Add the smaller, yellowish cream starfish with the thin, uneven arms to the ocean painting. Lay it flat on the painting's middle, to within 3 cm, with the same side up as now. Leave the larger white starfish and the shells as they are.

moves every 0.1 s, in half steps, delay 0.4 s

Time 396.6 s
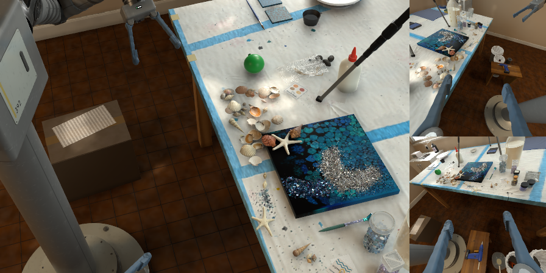C549 R468753369550564559570510430124e354694331 L451750548537562431412501453124e359752616

hold
L508502490499498502500
L519508473500496504500
L534514449503490508500
L545518432505486510494
L555520416507482511500e598500490
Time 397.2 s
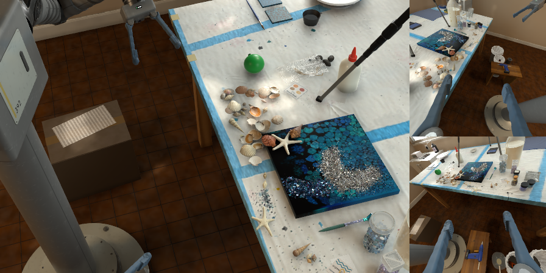C549 R468753369550564559570510430124e354694331 L451750548537562431412501453124e359752616

L563520406506478513495e619506475
L567520397506474513500e632514456
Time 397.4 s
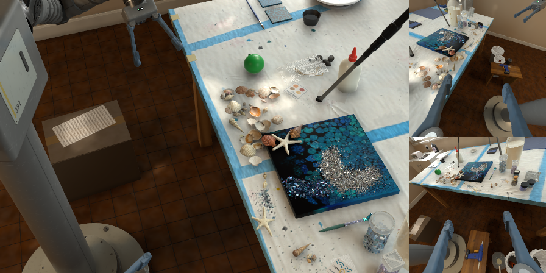C549 R468753369550564559570510430124e354694331 L453751545537563432413499452124e361752616

L569520396506472513496e636518440
L568522393506470513500e632520424
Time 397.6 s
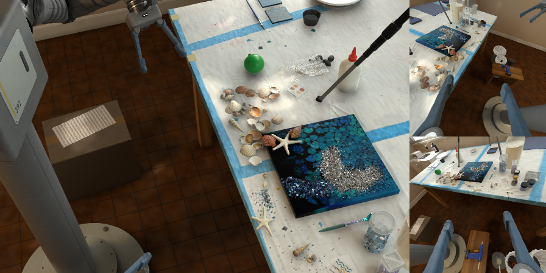C549 R468753369549564559570510430124e354694331 L458753539538565435415497448118e367752617

L570524394505470510496e626516415
L568526393505470510500e618500421
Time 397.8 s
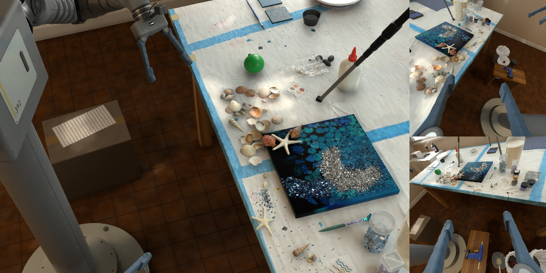C549 R468753369549564559570510430124e354694331 L463755530540568439419495442113e377752615

L568528395503472508496e612480431
L569530396502474505500e605466437
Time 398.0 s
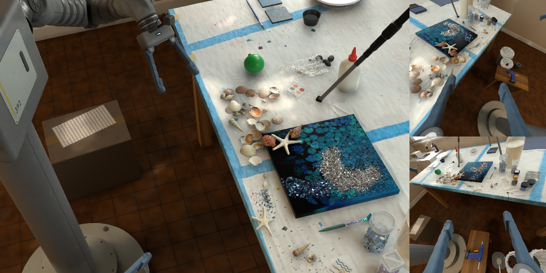C549 R468753369549564559570510430124e354694331 L469757521542571443424493435109e389753610

L569532396500476500496e602448447
L569536396499478497500e601426453
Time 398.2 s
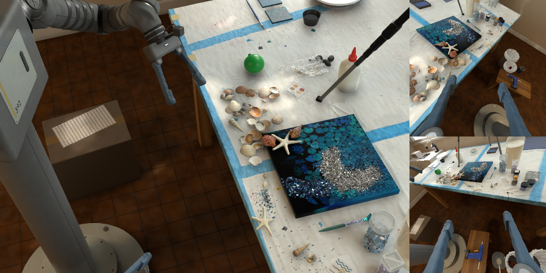C549 R468753369549564559570510430124e354694331 L475759512544574449431491428105e400755603

L571538398499480497496e601408455
L570542400498482495500e598400445
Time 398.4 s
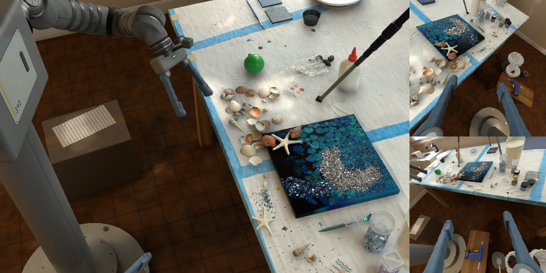C549 R468753369549564559570510430124e354694331 L481761503546576453437490423101e411754597

L569544402498484493497e591398434
L569546402497486490500e584398421
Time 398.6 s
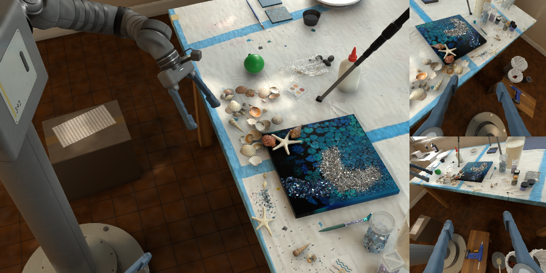C549 R468753369549564559570510430124e354694331 L487764494549576457443491418097e420750591

L571548403498490489500e577400405
L570550405496492488500e570398390
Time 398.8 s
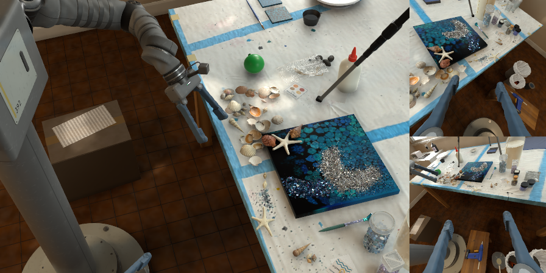C549 R468753369549564559570510430124e354694331 L494768485552575460448491415093e429742587

L570552405497492486500e559400373
L570554407497492484500e547402353
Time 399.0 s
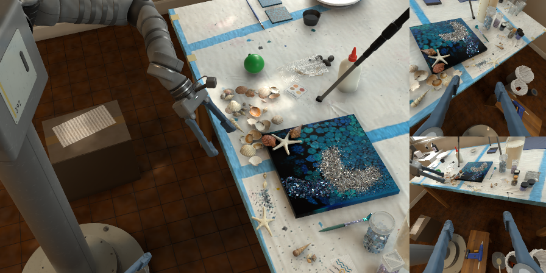C549 R468753369549564559570510430124e354694331 L499772476556574463452492412090e437733582

L569554409498494482500e531414334
L566550416500496483500e515434332
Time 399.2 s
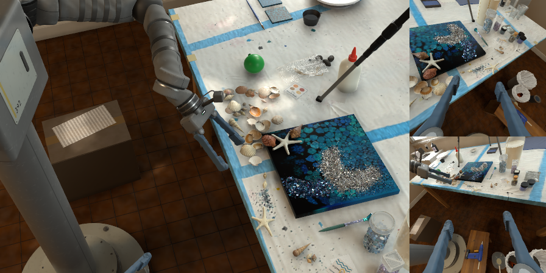C549 R468753369549564559570510430124e354694331 L506776467560572464455493411090e444724574

L561544425500498483500e498460343
L550536436499498485500e488486369
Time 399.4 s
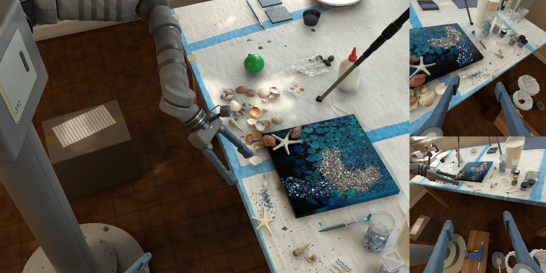C549 R468753369549564559570510430124e354694331 L512781459564569465457494410090e450716563

L539528448501498487500e484506400
L524518464e486512435
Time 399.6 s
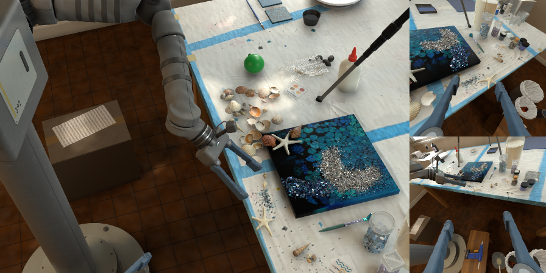C549 R468753369549564559570510430124e354694331 L518786451568565466458496409090e453708549

Le493508467
L503504493
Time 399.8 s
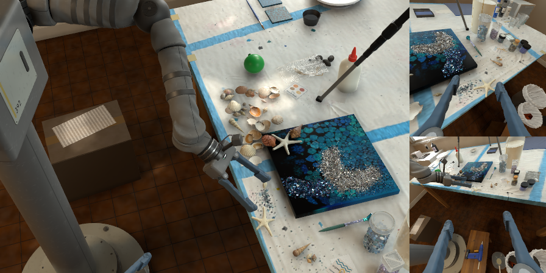C549 R468753369549564559570510430124e354694331 L523790445571562467459498409090e453704535

hold
hold
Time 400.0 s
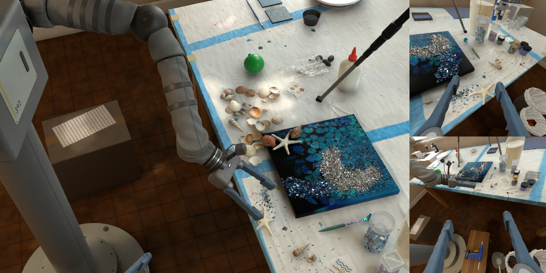C549 R468753369549564559570510430124e354694331 L527792441574559467459500409090e452704525

L499502497498500499460
L497508484500502500460
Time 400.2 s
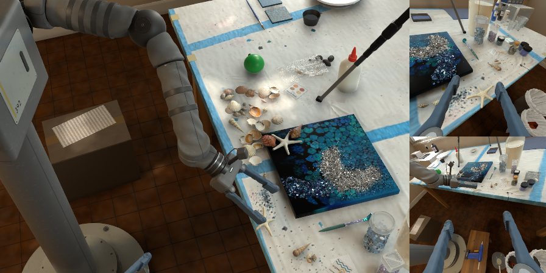C549 R468753369550564559570510430124e354694331 L528793439574559467460500409090e451705522

L498518471500504500460
L498530467
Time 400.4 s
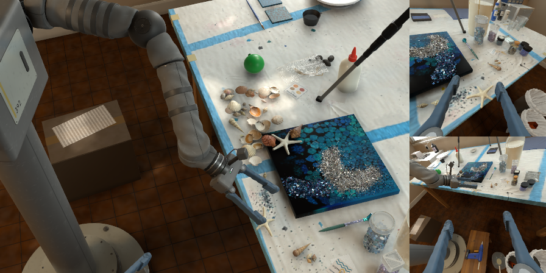C549 R468753369550564559570510430124e354694331 L527793439574559467460500409090e451705521

L497542473500504500463e487552482
L497542486
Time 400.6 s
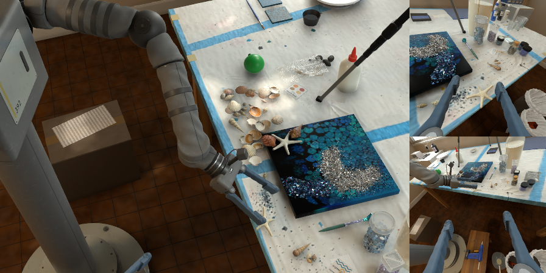C549 R468753369550564559570510429124e354694331 L527793439574558467459500409090e451705521

L498534495500500500500
L493518506501486503500
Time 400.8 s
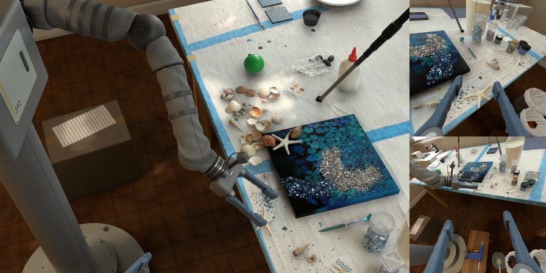C549 R468753369550564559570510429124e354694331 L527795436574559466458500409064e451707520

L491508518502472505483
L484504524503460508500
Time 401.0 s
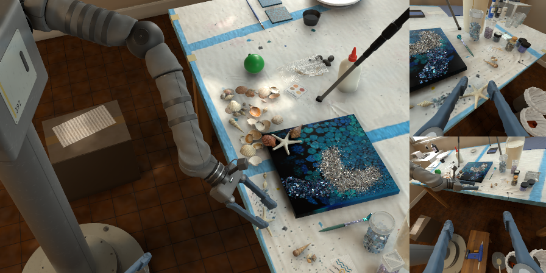C549 R468753369550564559570510430124e354694331 L527799434573559466457500410050e449711517

L485502528503456510500e487488456
L483502528501456509500
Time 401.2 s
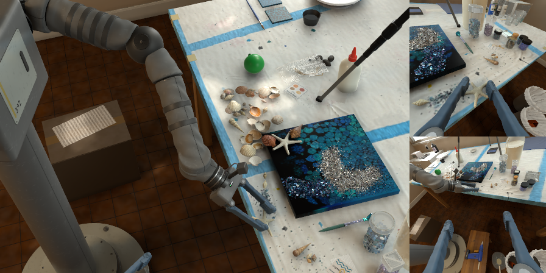C549 R468753369550564559570510430124e354694331 L527802434573559466458500409040e448714517

L483502528501456509500
L483502528501456509500
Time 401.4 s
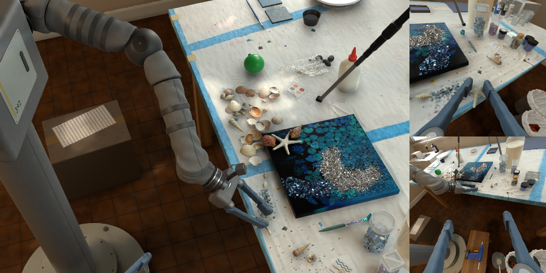C549 R468753369550564559570510430124e354694331 L526802435575560473466500406026e448715515

L484500526501458509500
L488490519502470505500
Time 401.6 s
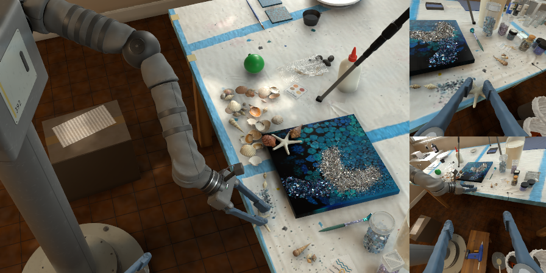C549 R468753369550564559570510430124e354694331 L525802438576563484479500402026e447714512

L490480509501486503494
L478478500500506500500
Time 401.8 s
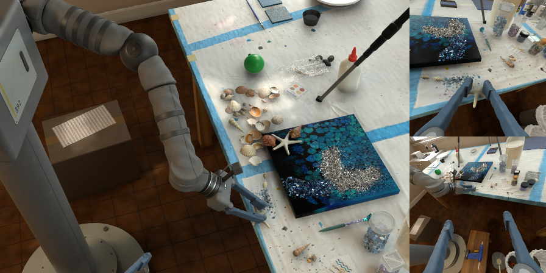C549 R468753369550564559570510430124e354694331 L523802440576565494492499400026e446713508

L460486498500518500500
L454498497500522500500
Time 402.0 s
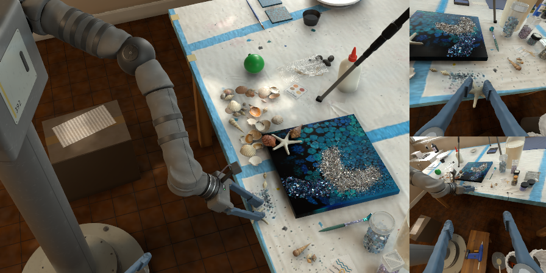C549 R468753369550564559570510430124e354694331 L522802442574567503505499400026e444714505

L462504498500518500500
L477504498
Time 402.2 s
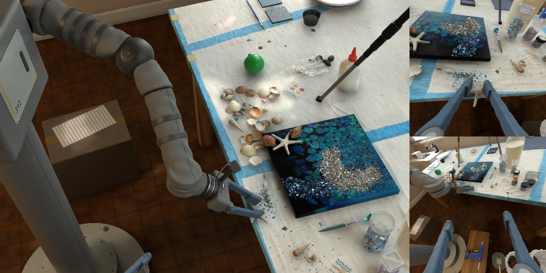C549 R468753369550564559570510430124e354694331 L521800443574567506508500400026e444713503

hold
hold
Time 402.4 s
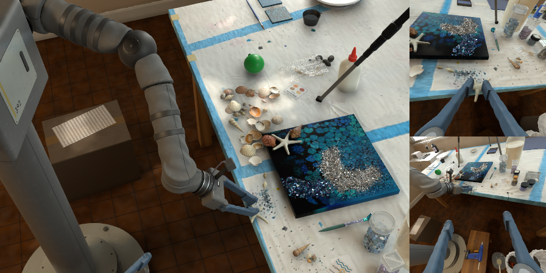C549 R468753369550564559570510430124e354694331 L517799443574567502502500400020e445709506

hold
L498512499500504500500
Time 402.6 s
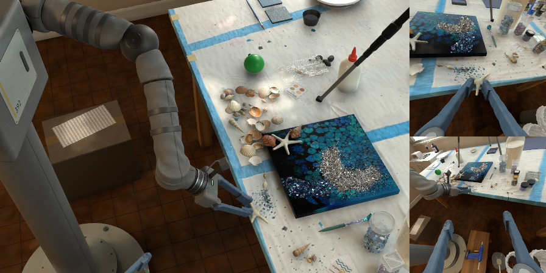C549 R468753369550564559570510430124e354694331 L514799443574567497497500400020e447707509

L497522497500506500500
L496526499
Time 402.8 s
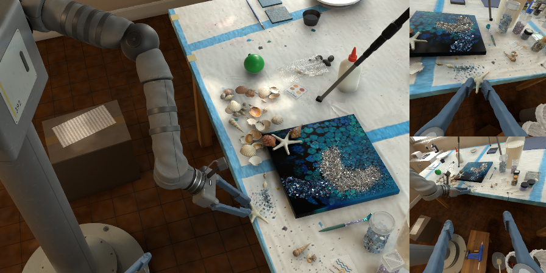C549 R468753369550564559570510430124e354694331 L513800443574567497496500400020e447706510

L501522498
L500514500500502500500
hold
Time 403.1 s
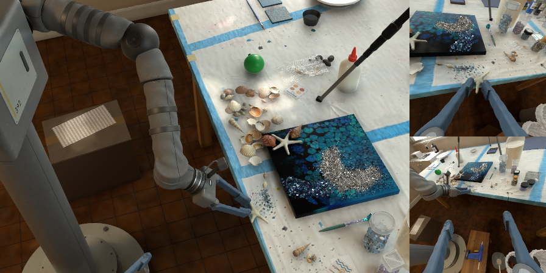C549 R468753369550564559570510430124e354694331 L513800442574567496496500400020e447707510

hold
L500500500500500500480
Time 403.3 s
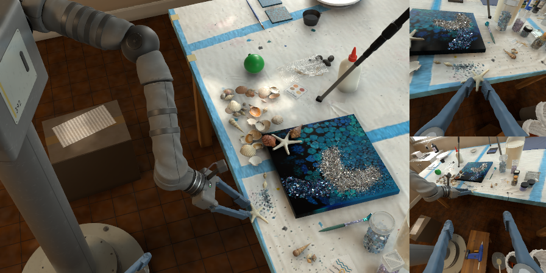C549 R468753369550564559570510430124e354694331 L513802442574567495494500400020e447709510

hold
hold
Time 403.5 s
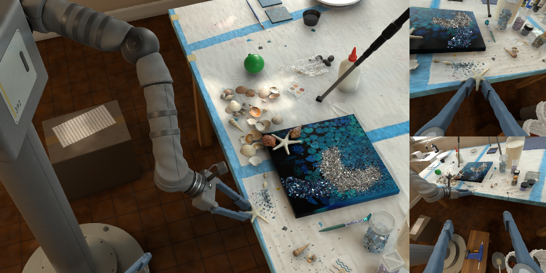C549 R468753369550564559570510430124e354694331 L513804442574567495493500400020e447710510

hold
hold
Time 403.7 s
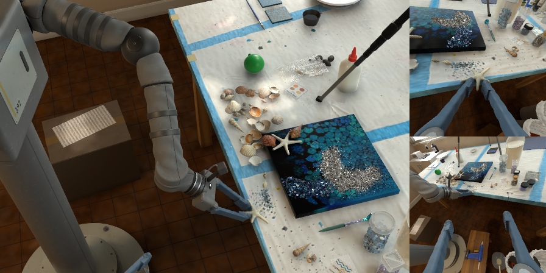C549 R468753369550564559570510430124e354694331 L513804442574567495493500400020e447710510

hold
L500498500
L500488500
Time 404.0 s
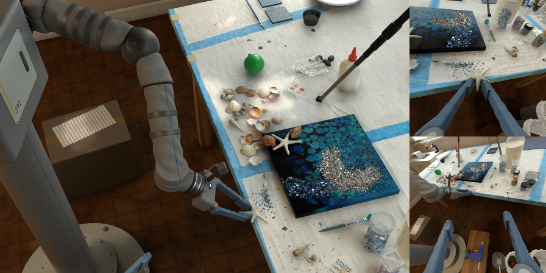C549 R468753369550564559570510430124e354694331 L513804442574567495493500400018e447710510

L502474501
L509460505e508464507
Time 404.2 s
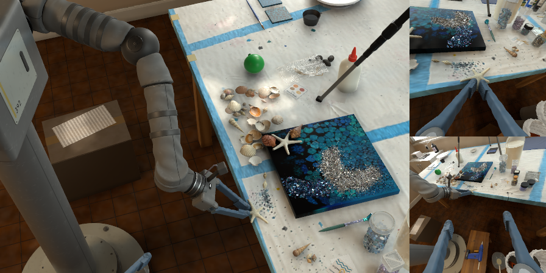C549 R468753369550564559570510430124e354694331 L513804442574567495493500400004e447710510

L519452512e510458512
L532450518
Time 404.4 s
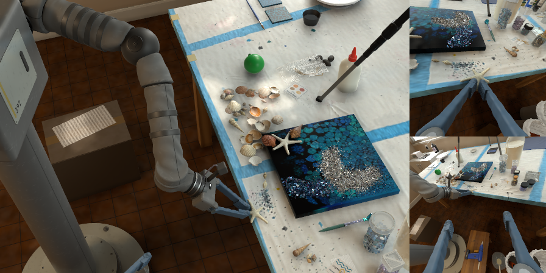C549 R468753369550564559570510430124e354694331 L513804442574567495493500400004e447710510

L537458521
L528472517
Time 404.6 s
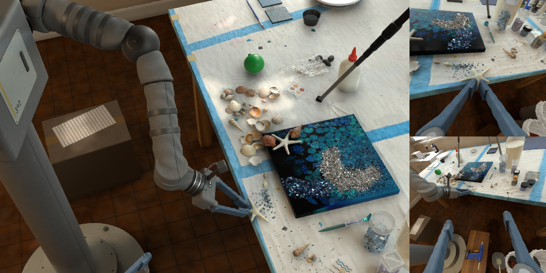C549 R468753369550564559570510430124e354694331 L513802442574567495493500400004e447709510

hold
hold
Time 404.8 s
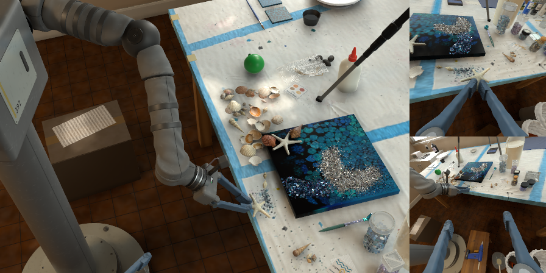C549 R468753369550564559570510430124e354694331 L515797443574567495493500400004e448705511

hold
hold
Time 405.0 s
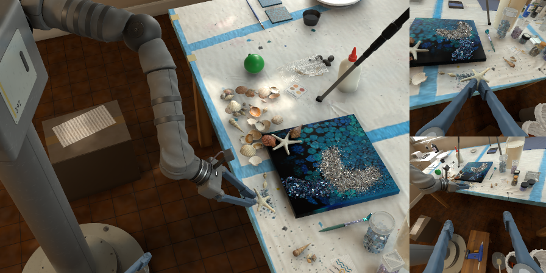C549 R468753369550564559570510430124e354694331 L518794445574567495493500400004e449702513

L520498516
L540494535501502503500
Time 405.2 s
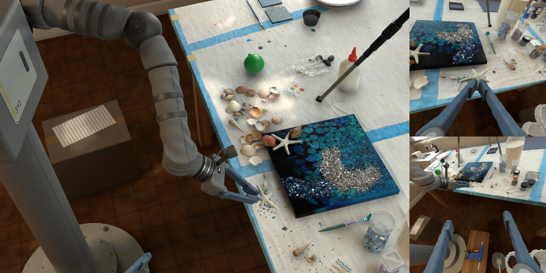C549 R468753369550564559570510430124e354694331 L519792446574567495493500400004e449701515

L566490557
L579490568500504504500
L591492577499506504500
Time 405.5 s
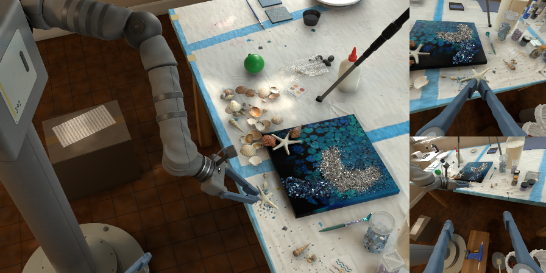C549 R468753369550564559570510430124e354694331 L519792446574567495493500400004e449701514

L597494584499506504500
L601496588499506504500
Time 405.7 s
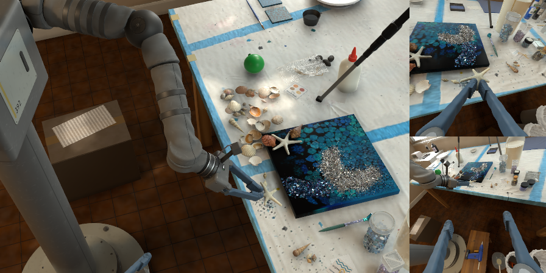C549 R468753369550564559570510430124e354694331 L523792449574567495493500400004e450701516

L603498588500506504500
L601504588501506503500
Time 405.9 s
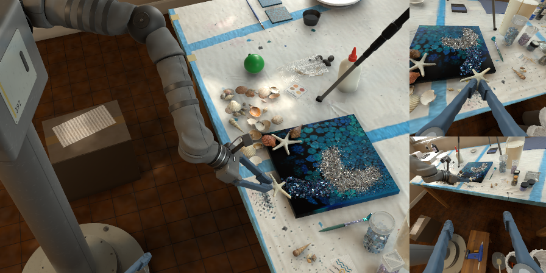C549 R468753369550564559570510430124e354694331 L530791455573568494491501400004e451701521

L598510586501506503500
L584518572499504502500
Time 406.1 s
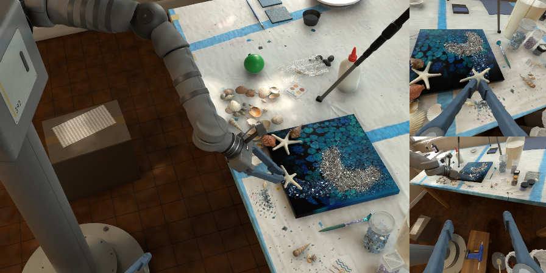C549 R468753369550564559570510430124e354694331 L539791463572569493490500401004e452702526

L570526559499504502500
L543534538
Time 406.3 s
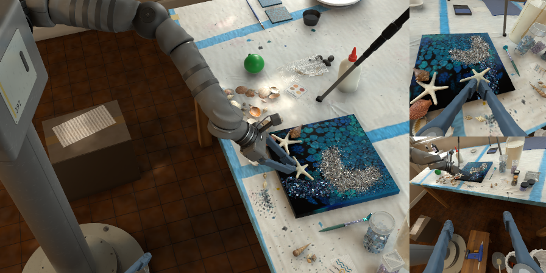C549 R468753369550564559570510429124e354694331 L548791471570571492488500401004e453705530

L523534519
L509524505
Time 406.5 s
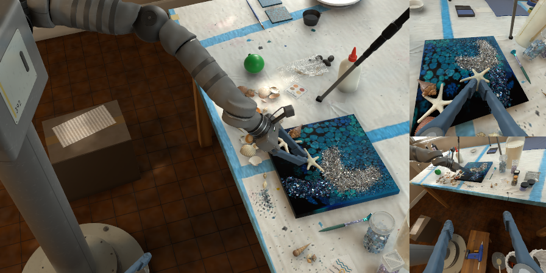C549 R468753369550564559570510429124e354694331 L557792478569571490486500401004e453709532

L503512499
hold
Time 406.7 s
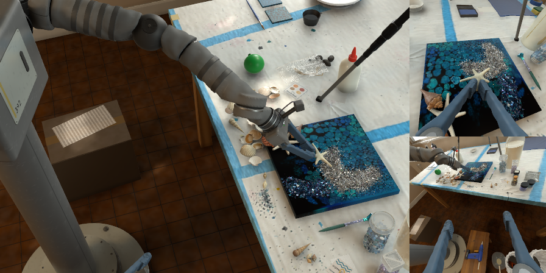C549 R468753369550564559570510429124e354694331 L563794483568572489485499401004e451714530

hold
hold
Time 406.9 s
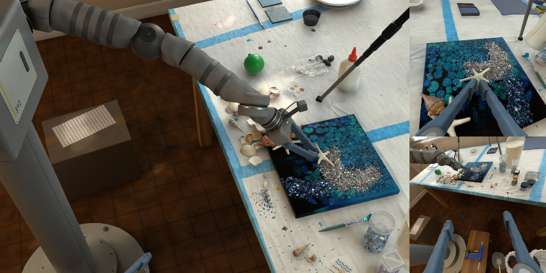C549 R468753369550564559570510430124e354694331 L564797485569572489485499401004e450719527

hold
hold
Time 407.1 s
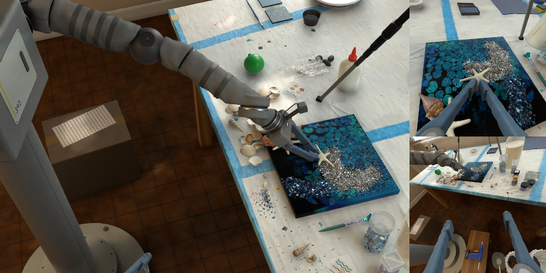C549 R468753369550564559570510430124e354694331 L565798485569572489485500401004e449721525

L500500500500500500518
hold
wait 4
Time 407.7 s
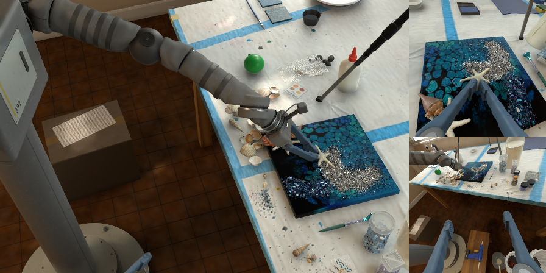C549 R468753369550564559570510430124e354694331 L565798485569572489485500401004e449722525

L496492499
L491480501501500503500
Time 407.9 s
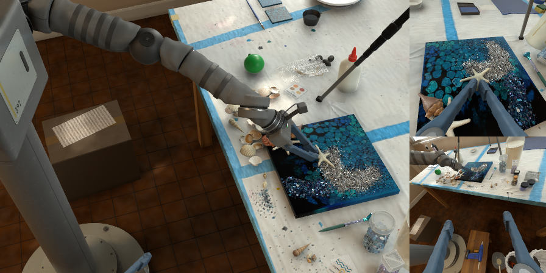C549 R468753369550564559570510430124e354694331 L565798485569572489485500401007e449722525

L481462504500500504509
L472448506
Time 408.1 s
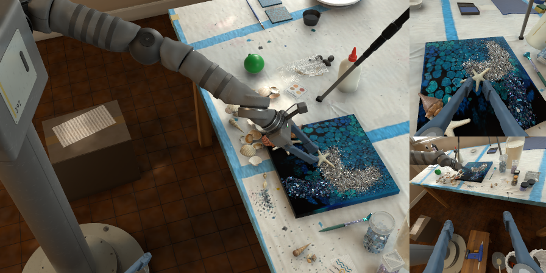C549 R468753369550564559570510430124e354694331 L565798485569572489485500401024e449722525

L459434506500500506540e524402573
L448424508501500509540
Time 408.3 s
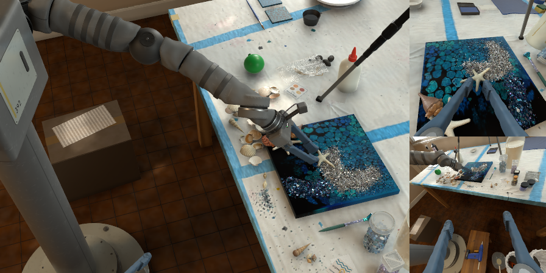C549 R468753369550564559570510430124e354694331 L564798485569572489485500401024e449721525

L440422511503500510540
L438428511503500510517
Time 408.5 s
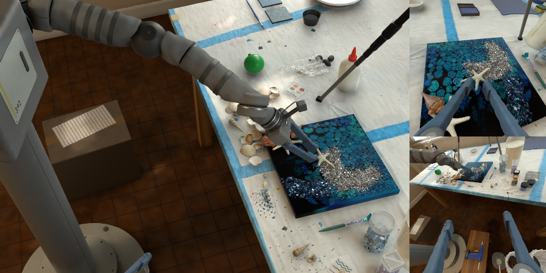C549 R468753369550564559570510430124e354694331 L563795485568572490485500401024e451717529

L445438509501502509500
L452448508
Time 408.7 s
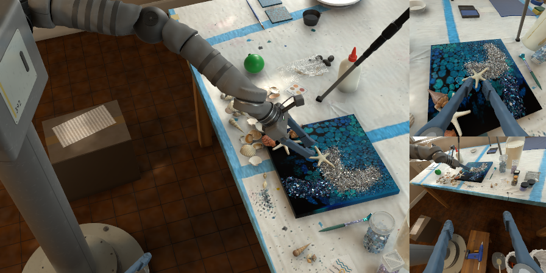C549 R468753369550564559570510430124e354694331 L560790485567573490485500401029e453709536

L466464504500500506500
L480480501
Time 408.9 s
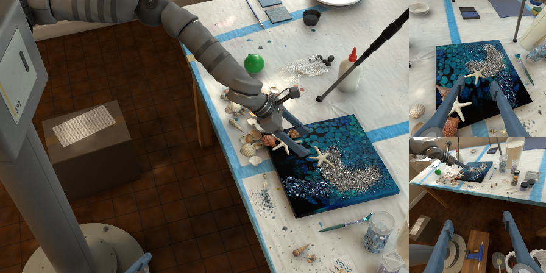C549 R468753369550564559570510430124e354694331 L555782486566575490485500401064e454699542

hold
hold
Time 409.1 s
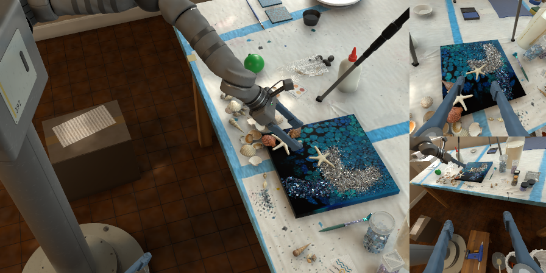C549 R468753369550564559570510430124e354694331 L550777487564576490485500401070e454692546

hold
hold
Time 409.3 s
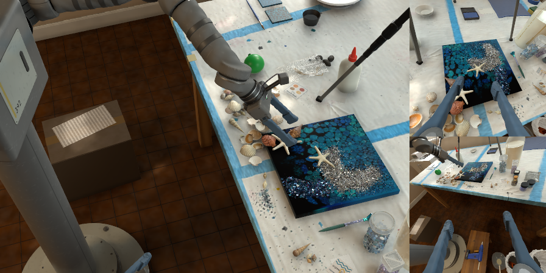C549 R468753369550564559570510430124e354694331 L546773488563577490484500401070e453688550

L500500500
hold
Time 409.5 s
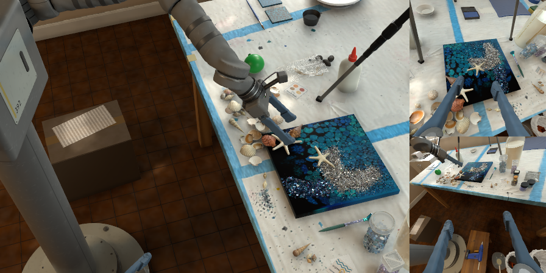C549 R468753369550564559570510430124e354694331 L546772488562578490485500401070e453687550

hold
hold
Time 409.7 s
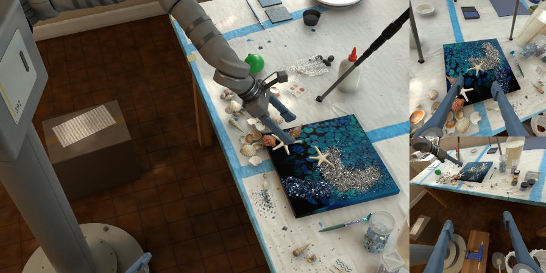C549 R468753369550564559570510430124e354694331 L546772488562578490485500401070e453687550

hold
hold
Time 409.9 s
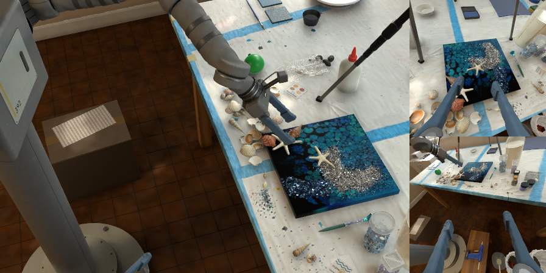C549 R468753369550564559570510430124e354694331 L546772488562578490485500401070e453687550

hold
hold
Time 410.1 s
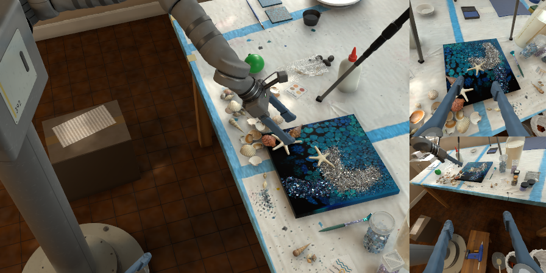C549 R468753369550564559570510430124e354694331 L546772488562578490485500401070e453687550

hold
hold
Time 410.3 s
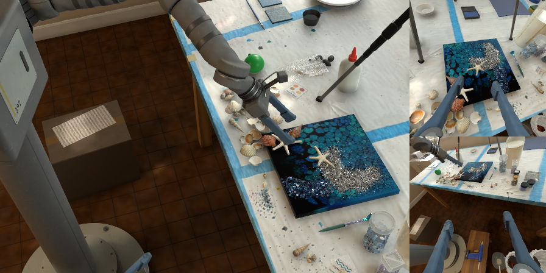C549 R468753369550564559570510430124e354694331 L546772488562578490485500401070e453687550

done
